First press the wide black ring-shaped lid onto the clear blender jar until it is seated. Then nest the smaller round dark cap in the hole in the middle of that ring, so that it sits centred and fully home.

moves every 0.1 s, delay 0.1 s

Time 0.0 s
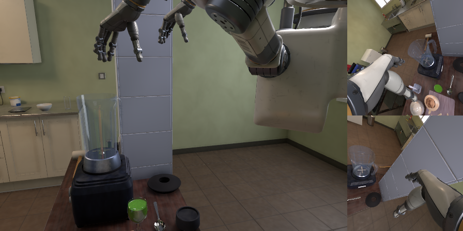C515 R499482490501600500413501549096t515488623i521606624m504606625r487607622l472604602e564463522 L465500415500600501587500450096t515512623i521394624m504394625r487393622l472396602e526477354

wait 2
Li501500500r500511501l500502501
Li502500500m501500500r500542494l502524507
Lm502500500r502564467l506554496
Li502500500r503553448l507562468
Lr502525453l504539454
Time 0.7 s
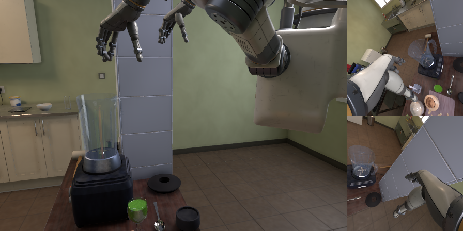C515 R499482490500600500413501549096t515488623i521606624m504606625r487607622l472604602e564463522 L465500415500600501587500450096t515512623i523395624m506394625r489456593l477448599e526477354

Lr501504475l502513462
Ll500499484
Lt500499500i500501500m500501500r500500497l501500495
L502506503500501500500t500488501i500515501m500512500l501500497
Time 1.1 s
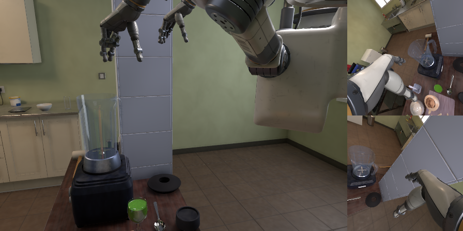C515 R499482490500600500413501549096t515488623i521606624m504606625r487607622l472604602e564463522 L465499415500600501587500450096t515512623i524395624m506394625r490460568l478461562e526477354

L505515508500502500500
L511526512501504501500t500487501m500512500l500500499
L519535514501507501500t500494500m500505500
L525539515501509501500t500498500m500501500
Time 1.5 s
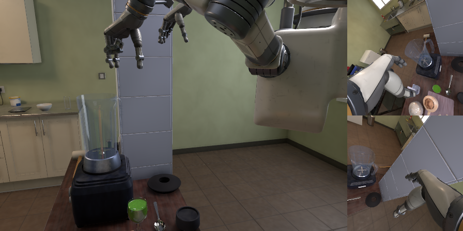C515 R499482490500600500413501549096t515488623i521606624m504606625r487607622l472604602e564463522 L470510419499600502583501445075t515498624i524409625m506407625r490460566l479461560e525485352

L528543516501510501500t500491500i500504500m500504500r500499498l500500499
L526544518502510501500t500499500i500501500m500502500r500499500l501500500
L522544520502509501500i500499500
L518546522501508501500i500498500r500500501e503531501
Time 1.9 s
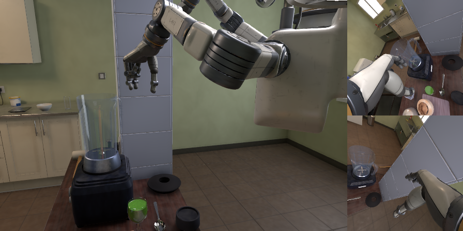C515 R499482490500600500413501549096t515488623i521606624m504606625r487607622l472604602e564463522 L480526426498600504576504435068t515494624i524412625m506410625r490460566l479461559e524509351

L514546523501507501500e503513501
L510547524501506501500e500506501
L505544524501504501500e495519507
L502542524502504501500e495536514
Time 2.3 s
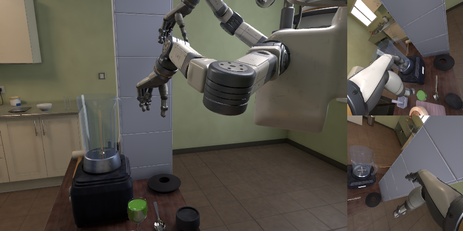C515 R500482490500600500413500549096t515488623i521606624m504606625r487607622l472604602e564463522 L486548437497600505569506427071t515496624i524410625m506410625r490460566l479461560e523515353

L501544527502504501500
L500546527501504501500
L500547528501504502500
L500547527501504502500
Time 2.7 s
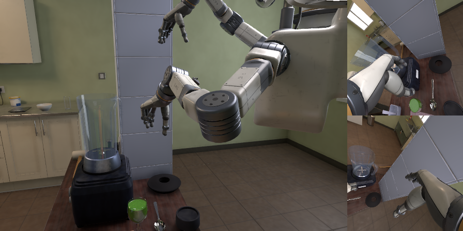C515 R499482490500600500413500549096t515488623i521606624m504606625r487607622l472604602e564463522 L486567449496600508564509423071t515496624i524410625m506410625r490460566l479461560e523534362

L501547527501504502500
L501546526502504502500
L503548526502504501500
L505548525501504501500
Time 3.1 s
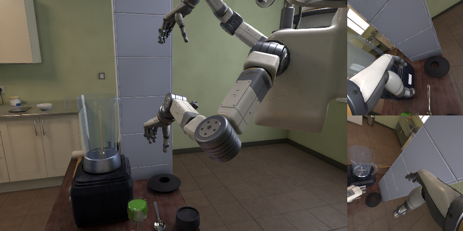C515 R499482490500600500413500549096t515488623i521606624m504606625r487607622l472604602e564463522 L486585460494599510559512420072t515496624i524410625m506410625r490460566l479461560e526547372

L507548524501505502500
L509546523502506502500
L511547523502506501500
L511546523501506502500
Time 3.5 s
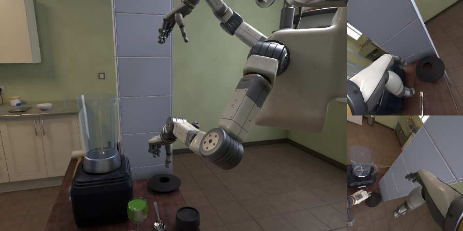C515 R499482490500600500413500549096t515488623i521606624m504606625r487607622l472604602e564463522 L490608472493599513551515416072t515496624i524410625m506410625r490460566l479461560e530556383

L511543522501506502500
L511538519501505501500
L508529514501504501500
L505518509501503501500
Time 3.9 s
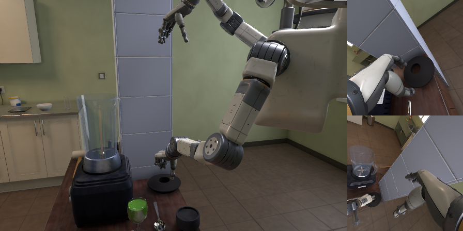C515 R499482490500600500413501549096t515488623i521606624m504606625r487607622l472604602e564463522 L494623480493599515545516412072t515496624i524410625m506410625r490460566l479461560e533560392

L502508504
hold
hold
L500507501
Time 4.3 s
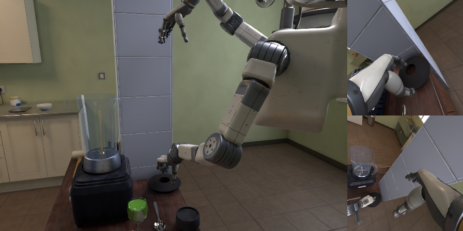C515 R499482490500600500413501549096t515488623i521606624m504606625r487607622l472604602e564463522 L495627481492598515543517411072t515496624i524410625m506410625r490460566l479461560e533560394

L499516502
L499523502
L499525501
L500523501
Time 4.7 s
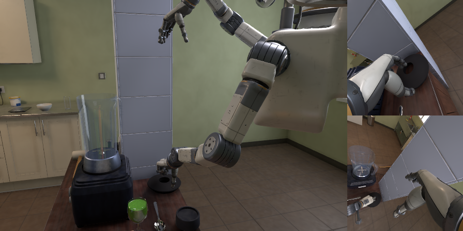C515 R499482490500600500413501549096t515488623i521606624m504606625r487607622l472604602e564463522 L495636482492599515543517412072t515496624i524410625m506410625r490460566l479461560e533561399

L499517500
L500509499
L500503500
hold
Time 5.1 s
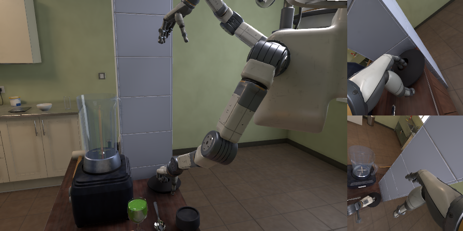C515 R499482490500600500413501549096t515488623i521606624m504606625r487607622l472604602e564463522 L495640482492598515543517412072t515496624i524410625m506410625r490460566l479461560e532561402

hold
Lt500494500i500506500m500506500
Lt500488500i500512500m500512500
Lt500488500i500512500m500512500
Lt500489500i500511500m501512500
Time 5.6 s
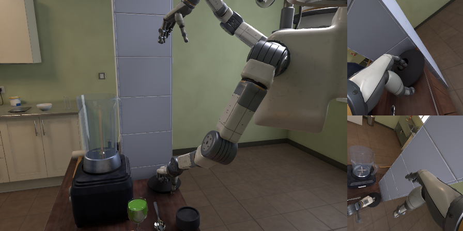C515 R499482490500600500413501549096t515488623i521606624m504606625r487607622l472604602e564463522 L494640482492598515543517412056t515489624i524418625m506418625r490460566l479461560e532561402

Lt500498500i499500500m501500500
Lt501490499i499502500m500503499r500500498l500500498
Lt501481497i499506499m499506498r500500497l500500497
Lt501479496i500509498m499510497
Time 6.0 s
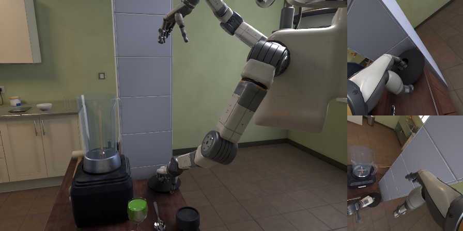C515 R499482490500600500413501549096t515488623i521606624m504606625r487607622l472604602e564463522 L495640482492599515543517412049t515485624i523421626m507420626r490460565l479461559e532561402

Lt501477496i500513498m499513497r500500497l501500497
Lm500514497r500500497
Ll501499498
Lt501477495r500500497l500500498
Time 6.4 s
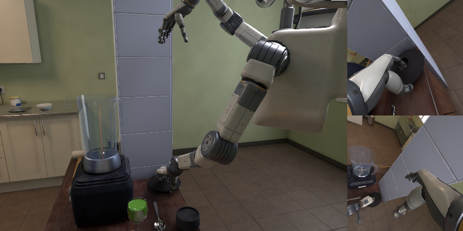C515 R499482490500600500413501549096t515488623i521606624m504606625r487607622l472604602e564463522 L495640482492599515543517412047t515485624i524423625m507422625r490460561l479461555e532561402

hold
L500498500t502476495r500499497l500500498
L500489500
L500477499
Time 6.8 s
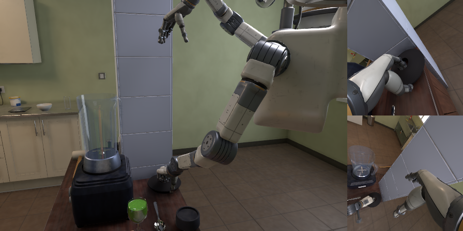C515 R499482490500600500413501549096t515488623i521606624m504606625r487607622l472604602e564463522 L495638482492599515543517412047t515484624i524423625m507422625r490459558l479460553e532561401

L501464496500499500500r500499498l500499498
L501453492500498500500
L500447491501496500500
L500448491501495500500r499499499l500499499
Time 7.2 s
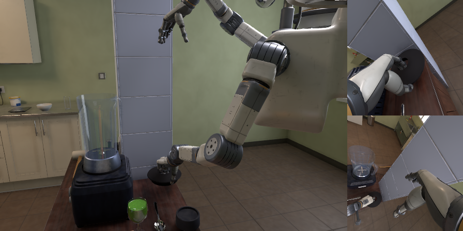C515 R499482490500600500413501549096t515488623i521606624m504606625r487607622l472604602e564463522 L495623480492599515545517413047t515484624i524423625m507422625r490458557l478460551e534560390

L500446493500495500500
L500445494500495500500
L499446496500496500500
L498446497500496500500
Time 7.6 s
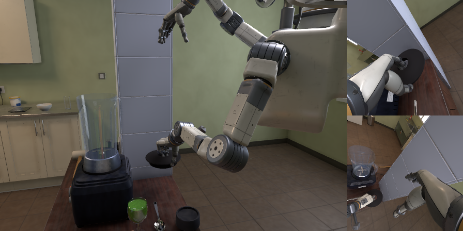C515 R499482490501600500413501549096t515488623i521606624m504606625r487607622l472604602e564463522 L495600476491598515552517416047t515485624i524423625m507422625r490458556l478459551e533558385

L498446499500497500500
L498444500501497500500
L497445500501497499500
L497446500500498499500
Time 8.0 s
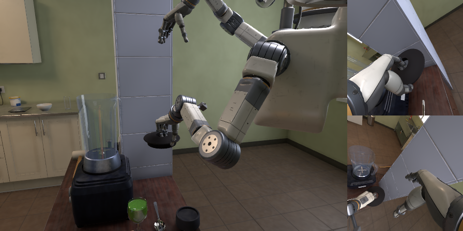C515 R499482490500600500413501549096t515488623i521606624m504606625r487607622l472604602e564463522 L494573475490598515556518419047t515484624i524423625m507422625r490458556l478459551e526555387

L497446501500498500500
L497445501500498500500
L497445501500498500500
L496447500500498500500
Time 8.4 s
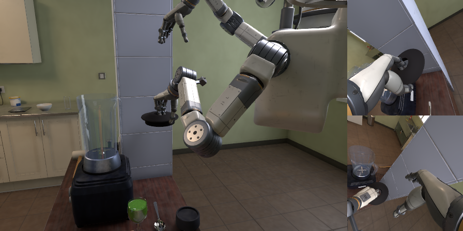C515 R499482490500600500413501549096t515488623i521606624m504606625r487607622l472604602e564463522 L493550476490598514559517421047t515484624i524423625m507422625r490458556l478459551e515549397

L494446499500498500500
L491446496500497500500e470464516
L483451491500497500500e471455498
L474456486500496500500e475452483
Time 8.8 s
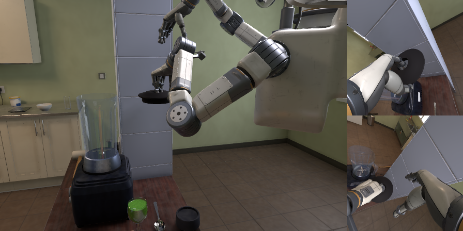C515 R499482490500600500413501549096t515488623i521606624m504606625r487607622l472604602e564463522 L488527474489599513562517423047t515484624i524423625m507422625r490458556l478459551e502533403

L466467480e486464475
L459476475e494477476
L456488474501499500500
L453495473501497500500
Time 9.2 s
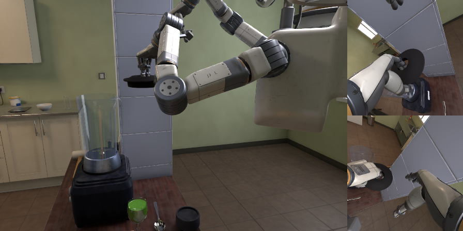C515 R499482490500600500413501549096t515488623i521606624m504606625r487607622l472604602e564463522 L471516464489599513564517425047t515484624i524423625m507422625r490458556l478459551e499522393

L453500473500496501500
L453501473500496501500
L455502474500496501500
L457501476500496501500t503476495i500510498m498513496r500499500
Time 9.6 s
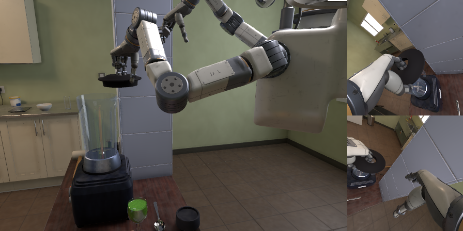C515 R499482490500600500413501549096t515488623i521606624m504606625r487607622l472604602e564463522 L454516454489599513567517428047t515484624i524423625m507422625r490458556l478459551e499520389

L466501481500496501500
L476500486
L488500493
hold
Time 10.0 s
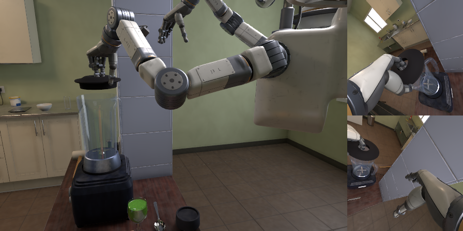C515 R499482490500600500413501549096t515488623i521606624m504606625r487607622l472604602e564463522 L440517446488599512570517431047t517485624i524423625m506422625r490457556l478459551e499518389

hold
hold
hold
hold
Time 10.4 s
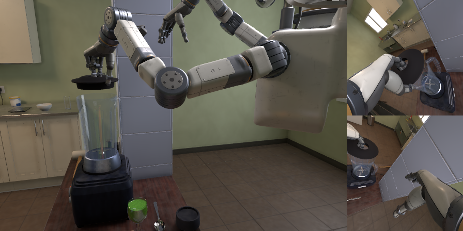C515 R499482490500600500413501549096t515488623i521606624m504606625r487607622l472604602e564463522 L440517446487598512570517431047t517485624i524423625m506422625r490457556l478459551e499518389

L501507500499500500500
L501515501498500500500
L500520501t500476495i500510499m499512497
L500519501
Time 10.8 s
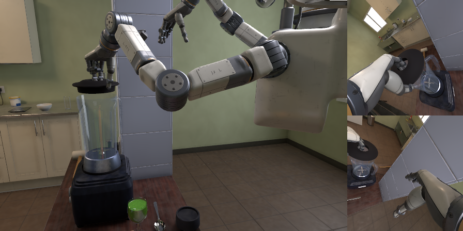C515 R499482490500600500413501549096t515488623i521606624m504606625r487607622l472604602e564463522 L440523447488599510570516431047t516485624i524423625m506422625r490457556l478459551e500520388

L500517500
L500513500
L500510500
L500506500500500500500
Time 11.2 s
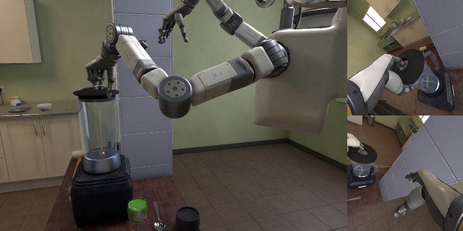C515 R499482490500600500413501549096t515488623i521606624m504606625r487607622l472604602e564463522 L440529447488599510570516431047t516485624i524423625m506422625r490457556l478459551e501523386

L500504500
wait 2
L501500499t500482497i500508499m499509498
Lt500494500i500503500m500503500
L501500499t500501500i500499500m500499500
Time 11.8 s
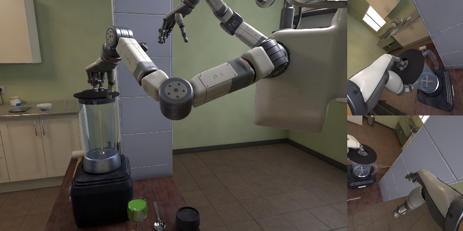C515 R499482490501600500413501549096t515488623i521606624m504606625r487607622l472604602e564463522 L440529447488599510570516431049t516485625i524422626m506421626r490457556l478459551e502524386

L501498499t500503500i500497500m500497500
L501492499t500505500i500495500m500496500
L499484501500499499500t500505500i500495500m500496500r500502503l500500503
L494483507498497498500t500503500r500503504l500501503
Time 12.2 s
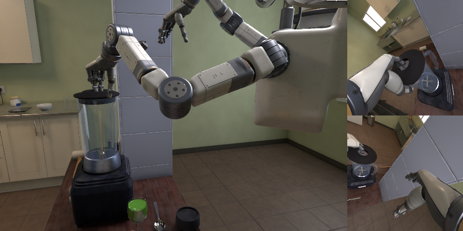C515 R499482490500600500413501549096t515488623i521606624m504606625r487607622l472604602e564463522 L440526447488599510571516431057t516489625i524418626m506417626r490457557l478459551e500522387

L488486513497494496500i500499500m500499500r500502506l501502506
L482492518496491494500l500501503
L479498519496490493500m500501500r500500502
L483503516496491495500r500500502l500500502
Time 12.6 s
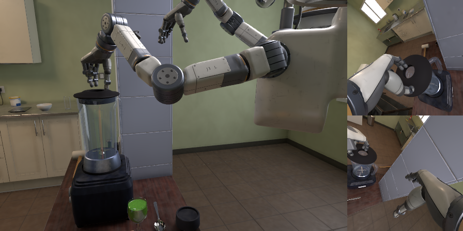C515 R499482490500600500413501549096t515488623i521606624m504606625r487607622l472604602e564463522 L433522454497600503580504441059t516490625i524416626m506416626r490460562l478460556e495514400

L489505510497494497500r500500502
L495504505
Lr500500502l501500502
Lr500500502
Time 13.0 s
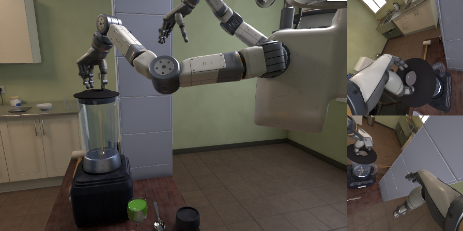C515 R499482490500600500413501549096t515488623i521606624m504606625r487607622l472604602e564463522 L431524456499600501582502443059t516490625i524416626m506416626r490460565l479461559e495511405

hold
Lt499499500
L499504499
L499508499
L500510500
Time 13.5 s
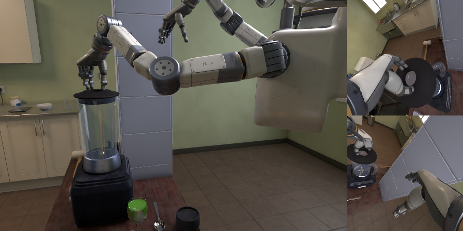C515 R499482490500600500413501549096t515488623i521606624m504606625r487607622l472604602e564463522 L430525456498600501582502443059t515490624i524416626m506417626r490460566l479460559e495512405

L501510500
L500514500
L499517500t501500500
L499517500
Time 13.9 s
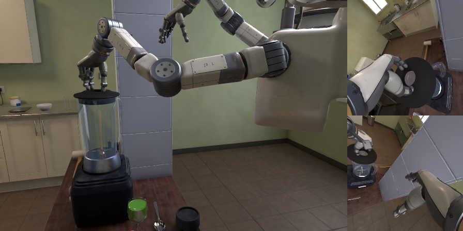C515 R500481490500600500413500549096t515488623i521606624m504606625r487607622l472604602e564463522 L431526456497600502582503444059t514490624i524416626m506416625r490460566l479460559e495513404

Lt502500500
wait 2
L499507500t502513501i500488500m500487501
L500498499t503525498i500478498m500473499
L502488499t502526496i500480498m500469498
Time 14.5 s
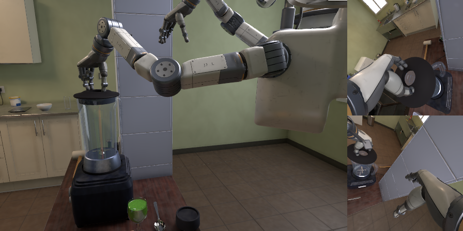C515 R499482490501600500413501549096t515488623i521606624m504606625r487607622l472604602e564463522 L431525456499600501582501444092t516507624i524401625m506398626r490460566l479460559e495513405

L509478497t500512498m500482498
L525481492t499502500i500497500m500499500
L540489487t499497501m500506501
L549496484m500506501
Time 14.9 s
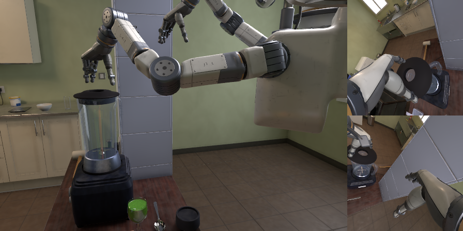C515 R500482490500600500413501549096t515488623i521606624m504606625r487607622l472604602e564463522 L441519452498600501582502443096t516514623i524394624m506391625r490460566l479460559e496514399

L551499483e509512467
L552500483500501499500e511504461
L552502483e513496457
L552507483e516492456
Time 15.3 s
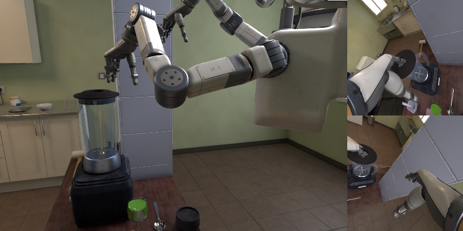C515 R500482490501600500413501549096t515488623i521606624m504606625r487607622l472604602e564463522 L465519444497600501582503443096t515512623i524394624m506393625r490460566l479460559e500516383

L550514484500501499500e520492457
L546524484500506499500e527495455
L540532486500511499500e534491453
L532539488500514499500e541476451
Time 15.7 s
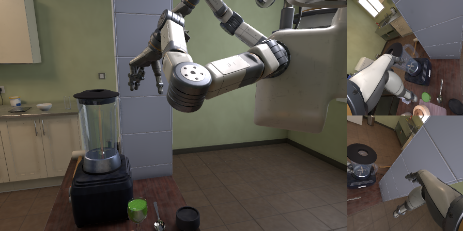C515 R499482490501600500413501549096t515488623i521606624m504606625r487607622l472604602e564463522 L484530438497600501575503434096t515512623i524394624m506393625r490460566l479460559e512513363

L526545491500516499500e543455456
L522549493500517499500e536447470
L519551494500517499500e523457485
L518551494500516500500
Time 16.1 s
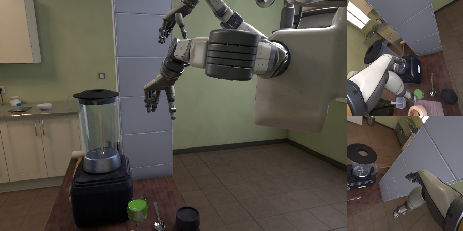C515 R500482490500600500413501549096t515488623i521606624m504606625r487607622l472604602e564463522 L493552434499600501557501418096t515512623i524394624m506393625r490460566l479460559e526495349

L518552493500516500500
L518551493501516500500
L518551493500516500500
L519551493500516500500
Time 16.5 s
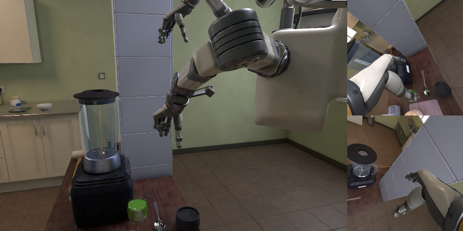C515 R499482490500600500413501549096t515488623i521606624m504606625r487607622l472604602e564463522 L500571432499600501539502408096t515512623i524394624m506393625r490460566l479460559e526495350

L518550494500515500500
L519550494500515500500
L519551494500516500500
L517551494500515500500
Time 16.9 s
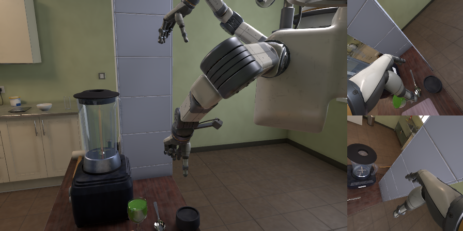C515 R499482490500600500413501549096t515488623i521606624m504606625r487607622l472604602e564463522 L509593429500600502517502401096t515512623i524394624m506393625r490460566l479460559e525508351

L514551495500513500500
L510550496500508500500
L506548498500504500500
L503539499
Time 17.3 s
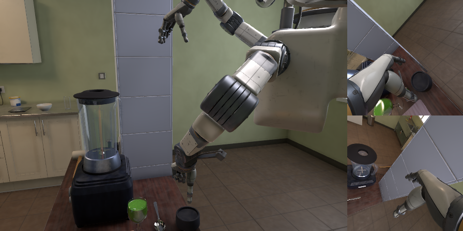C515 R499482490500600500413501549096t515488623i521606624m504606625r487607622l472604602e564463522 L514617427501600502504502400096t515512623i524394624m506393625r490460566l479460559e526523354

L500527499
L499514499
hold
L500500500
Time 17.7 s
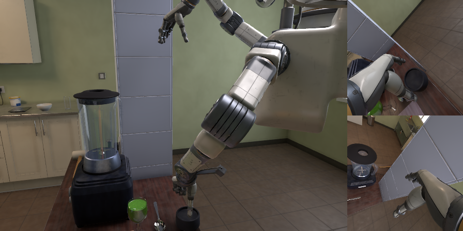C515 R499482490500600500413501549096t515488623i521606624m504606625r487607622l472604602e564463522 L513623427500600502504502400096t515512623i524394624m506393625r490460566l479460559e526529356

hold
hold
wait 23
L500501500
L500508501
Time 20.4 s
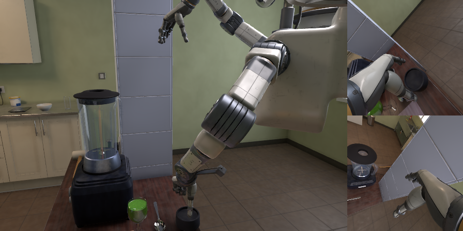C515 R499482490500600500413501549096t515488623i521606624m504606625r487607622l472604602e564463522 L513623427500600502504502400096t515512623i524394624m506393625r490460566l479460559e526529356

L500517501
L499523501
L499526501
L500524500
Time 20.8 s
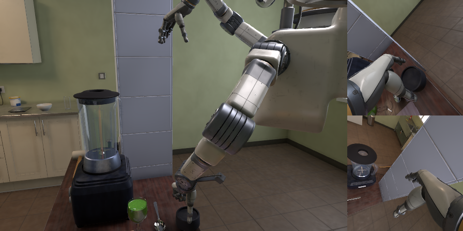C515 R499482490500600500413501549096t515488623i521606624m504606625r487607622l472604602e564463522 L513632428500600502504502400096t515512623i524394624m506393625r490460566l479460559e528536360

L501518500
L500510500
L500504500
hold
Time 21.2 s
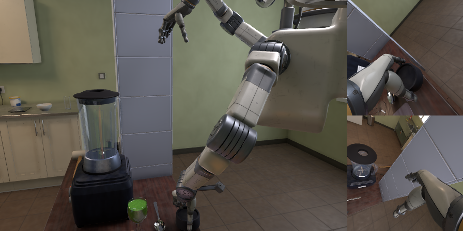C515 R499482490500600500413501549096t515488623i521606624m504606625r487607622l472604602e564463522 L513637428500600502504502400096t515512623i524394624m506393625r490460566l479460559e530540362

hold
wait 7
Lt500498501i500501500m500502500
Lt500482502i500512501m500513500
Li500513501
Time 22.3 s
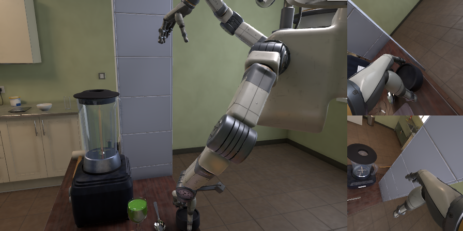C515 R499482490500600500413501549096t515488623i521606624m504606625r487607622l472604602e564463522 L513637428500600502504502400087t515504625i524402626m506401625r490460566l479460559e530540362

Li500513500m500513500
Lt499500500i500500501m500500501
Lt500486502i499505502m500505501r500500498l500500499
Lt501472501i499511502m500510500r500500497l500500497
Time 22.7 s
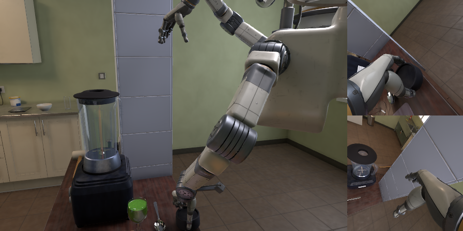C515 R499482490500600500413501549096t515488623i521606624m504606625r487607622l472604602e564463522 L513637428500600502504502400080t515500625i524404626m506404626r490459565l479460559e530540362

Lt502467499i499516501m500514499
Li499517501m500515499r500500497l501499497
Lr500500497l501499498
Ll501499498
Lr500500497l500500498
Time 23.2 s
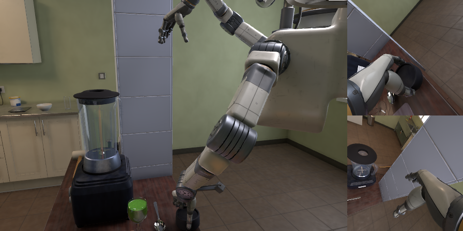C515 R499482490500600500413501549096t515488623i521606624m504606625r487607622l472604602e564463522 L513637428500600502504502400079t515499625i524405626m506405626r490460561l479459555e530540362

hold
Lr500499497l500500498
L500493500
L499482500
L499468500t502469498r500499498l500499498
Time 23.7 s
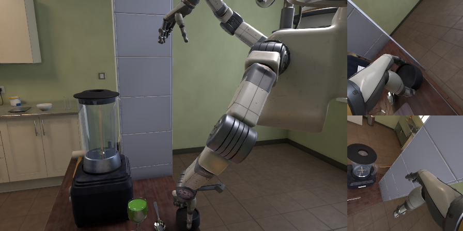C515 R499482490500600500413501549096t515488623i521606624m504606625r487607622l472604602e564463522 L513635428500600502504502400079t515499625i524405626m506405626r490459558l479459553e528537360

L500457500
L498449501
L495446502500498500500
L492447503500494500500
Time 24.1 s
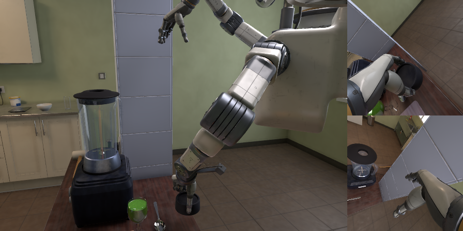C515 R499482490500600500413501549096t515488623i521606624m504606625r487607622l472604602e564463522 L512615428499600502504502400078t515498625i524405626m506405626r490458556l478458551e525522354

L489447505500489499500
L485447506500486499500
L483449506500485500500
L482448507500485500500
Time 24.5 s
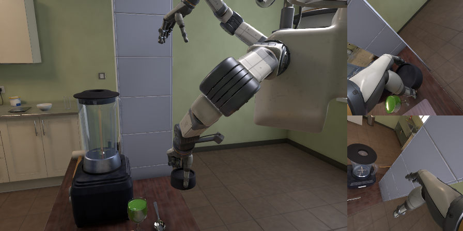C515 R499482490500600500413501549096t515488623i521606624m504606625r487607622l472604602e564463522 L506590430499600502522502403078t515498625i524405626m506405626r490458556l478458551e525506350

L482449507500485499500
L481449507501485499500
L482450506501485500500
L482450506500485500500
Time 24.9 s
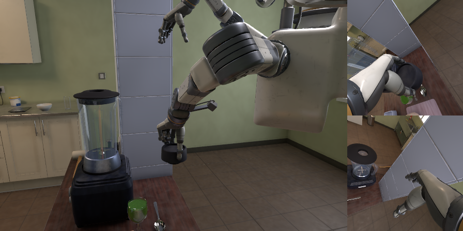C515 R499482490500600500413501549096t515488623i521606624m504606625r487607622l472604602e564463522 L499570433499600502541502409078t515498625i524405626m506405626r490458556l478458551e526495350

L481448506500485500500
L482449507500486500500
L481448507500486500500
L481449506500485500500e478544514
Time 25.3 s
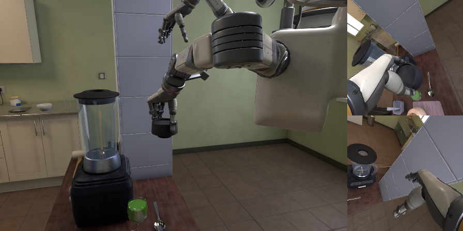C515 R500482490500600500413501549096t515488623i521606624m504606625r487607622l472604602e564463522 L490545436499600501562502421078t515498625i524405626m506405626r490458556l478458551e524498350

L481450505500485499500e468548527
L478452507500484499500
L473454509500484500500t503469498r499499500
L467460512499486500500
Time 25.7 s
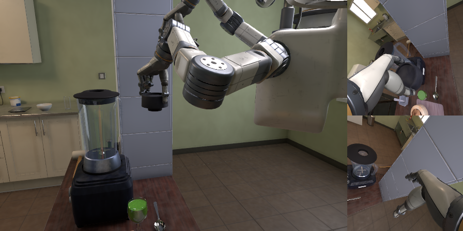C515 R499482490500600500413500549096t515488623i521606624m504606625r487607622l472604602e564463522 L481524439499600502578502438078t515498625i524405626m506405626r490458556l478458551e509513366

L461468514499490500500e471489542
L456476515499494500500e480485531
L451484515499497501500e484486530
L449493516
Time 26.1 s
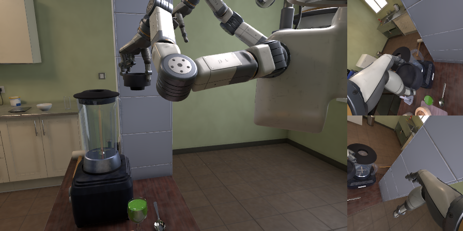C515 R499482490500600500413500549096t515488623i521606624m504606625r487607622l472604602e564463522 L465513444499600501584501446078t516498625i524405626m506405626r489457556l478458551e499508382

L446499517
L447502517
L450504516
L457504512
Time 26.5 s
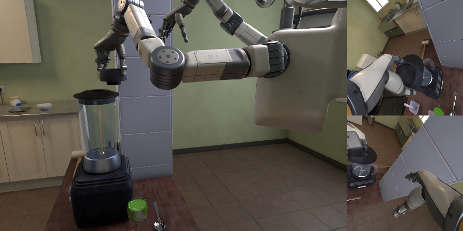C515 R499482490500600500413500549096t515488623i521606624m504606625r487607622l472604602e564463522 L441512453500600501584501446078t517498625i524405626m506405626r489457556l478458551e495504397

L467503509
L479502506t500469498
hold
L497501499500500501500
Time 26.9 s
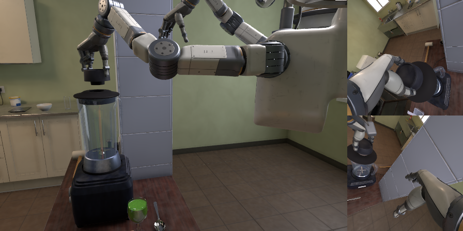C515 R499482490500600500413500549096t515488623i521606624m504606625r487607622l472604602e564463522 L431512456499600501584501446078t516498625i524405626m506405626r489457556l478458551e494500404

hold
hold
L500506500
L500514500
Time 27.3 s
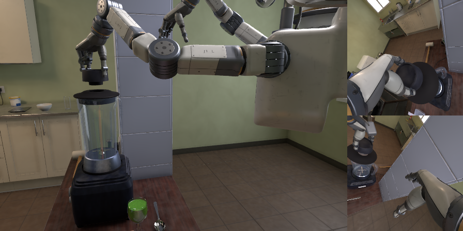C515 R499482490500600500413501549096t515488623i521606624m504606625r487607622l472604602e564463522 L431513455498600501584502446078t515498625i524405626m506405626r489457556l478458551e494501403

L500517500
L500516500
L500513500
L500512500
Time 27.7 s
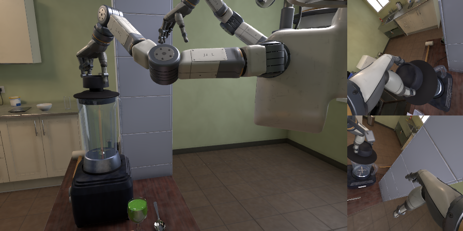C515 R499482490500600500413501549096t515488623i521606624m504606625r487607622l472604602e564463522 L431519455498600501584502446078t515498625i524405626m506405626r489457556l478458551e494505401

L500511500
L500511499
L500515499
L499520499
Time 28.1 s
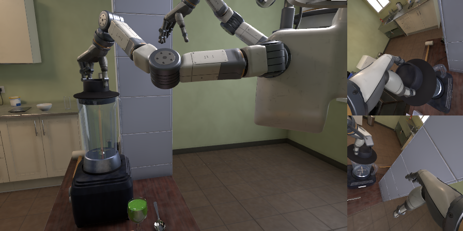C515 R500482490500600500413500549096t515488623i521606624m504606625r487607622l472604602e564463522 L431521456497600502584503446079t515498625i524405626m506405625r489457556l478458551e494507400

L499521499
hold
hold
L499513499t501478500i499511501m500511500
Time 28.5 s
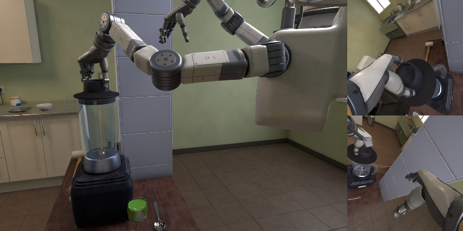C515 R500482490500600500413500549096t515488623i521606624m504606625r487607622l472604602e564463522 L431522456497600503584504446079t514499625i524405626m506405625r489457556l478458551e495508400

L499507499t500494500i500503500m500503500
L499504499t500501500i500499500m500499500
L499499499t500503500i500497500m500497500
L500490499t500505500i500496500m500494500
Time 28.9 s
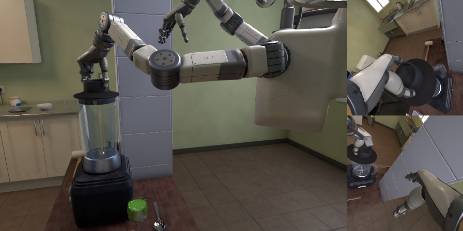C515 R499482490500600500413501549096t515488623i521606624m504606625r487607622l472604602e564463522 L431522456498600501584502446082t515501625i524403626m506404625r489457556l478458551e494507401

L500480500t500511498i500494499m500489500r500501504l500501501
L503468500i500493499m500492500l501502505
L508462498r500502507l500502504
L522468494
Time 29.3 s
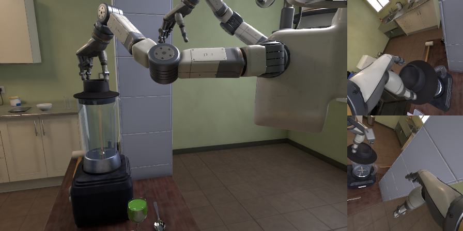C515 R499482490500600500413501549096t515488623i521606624m504606625r487607622l472604602e564463522 L432512455498600501584502446096t515511623i524395625m506394625r490458560l478460553e494500403

L536478490r500499503l501501505
L544487487r500500502
L547492487r500500502
L545494488r500501502e506500471
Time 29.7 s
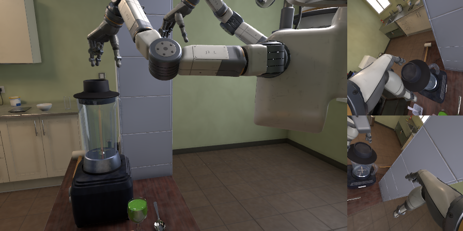C515 R499482490501600500413501549096t515488623i521606624m504606625r487607622l472604602e564463522 L447503451497600501584503446096t515512623i524394624m506394625r490459564l479462559e495502394

L544494488e507491467
L537496489500500499500e509489472
L529497492e507490481
L515499496e504495490
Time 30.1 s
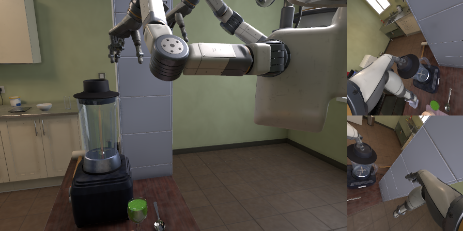C515 R500482490500600500413501550096t515488623i521606624m504606625r487607622l472604602e564463522 L466501445497600501584503446096t515512623i524394624m506394625r490460566l479461559e498499383

L504500499e501498498
Le500500500
hold
hold
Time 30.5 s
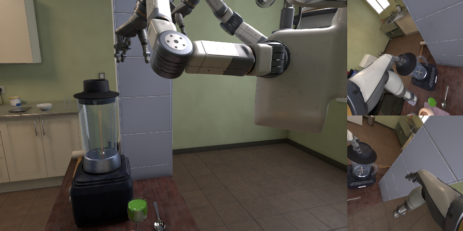C515 R499482490501600500413501549096t515488623i521606624m504606625r487607622l472604602e564463522 L467501445498600501584502446096t515512623i524394624m506394625r490460566l479461559e499498382

hold
hold
hold
hold
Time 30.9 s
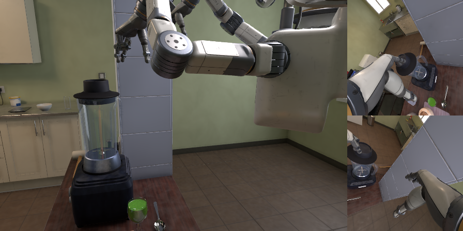C515 R499482490500600500413501549096t515488623i521606624m504606625r487607622l472604602e564463522 L467501445498600501584502446096t515512623i524394624m506394625r490460566l479461559e499498382

hold
hold
hold
hold
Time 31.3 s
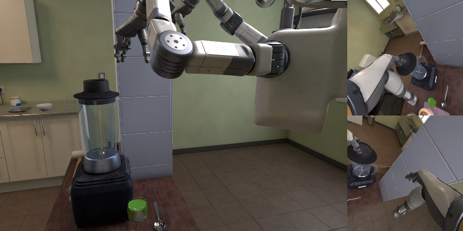C515 R499482490500600500413501549096t515488623i521606624m504606625r487607622l472604602e564463522 L467501445498600501584502446096t515512623i524394624m506394625r490460566l479461559e499498382

hold
hold
hold
hold
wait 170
done
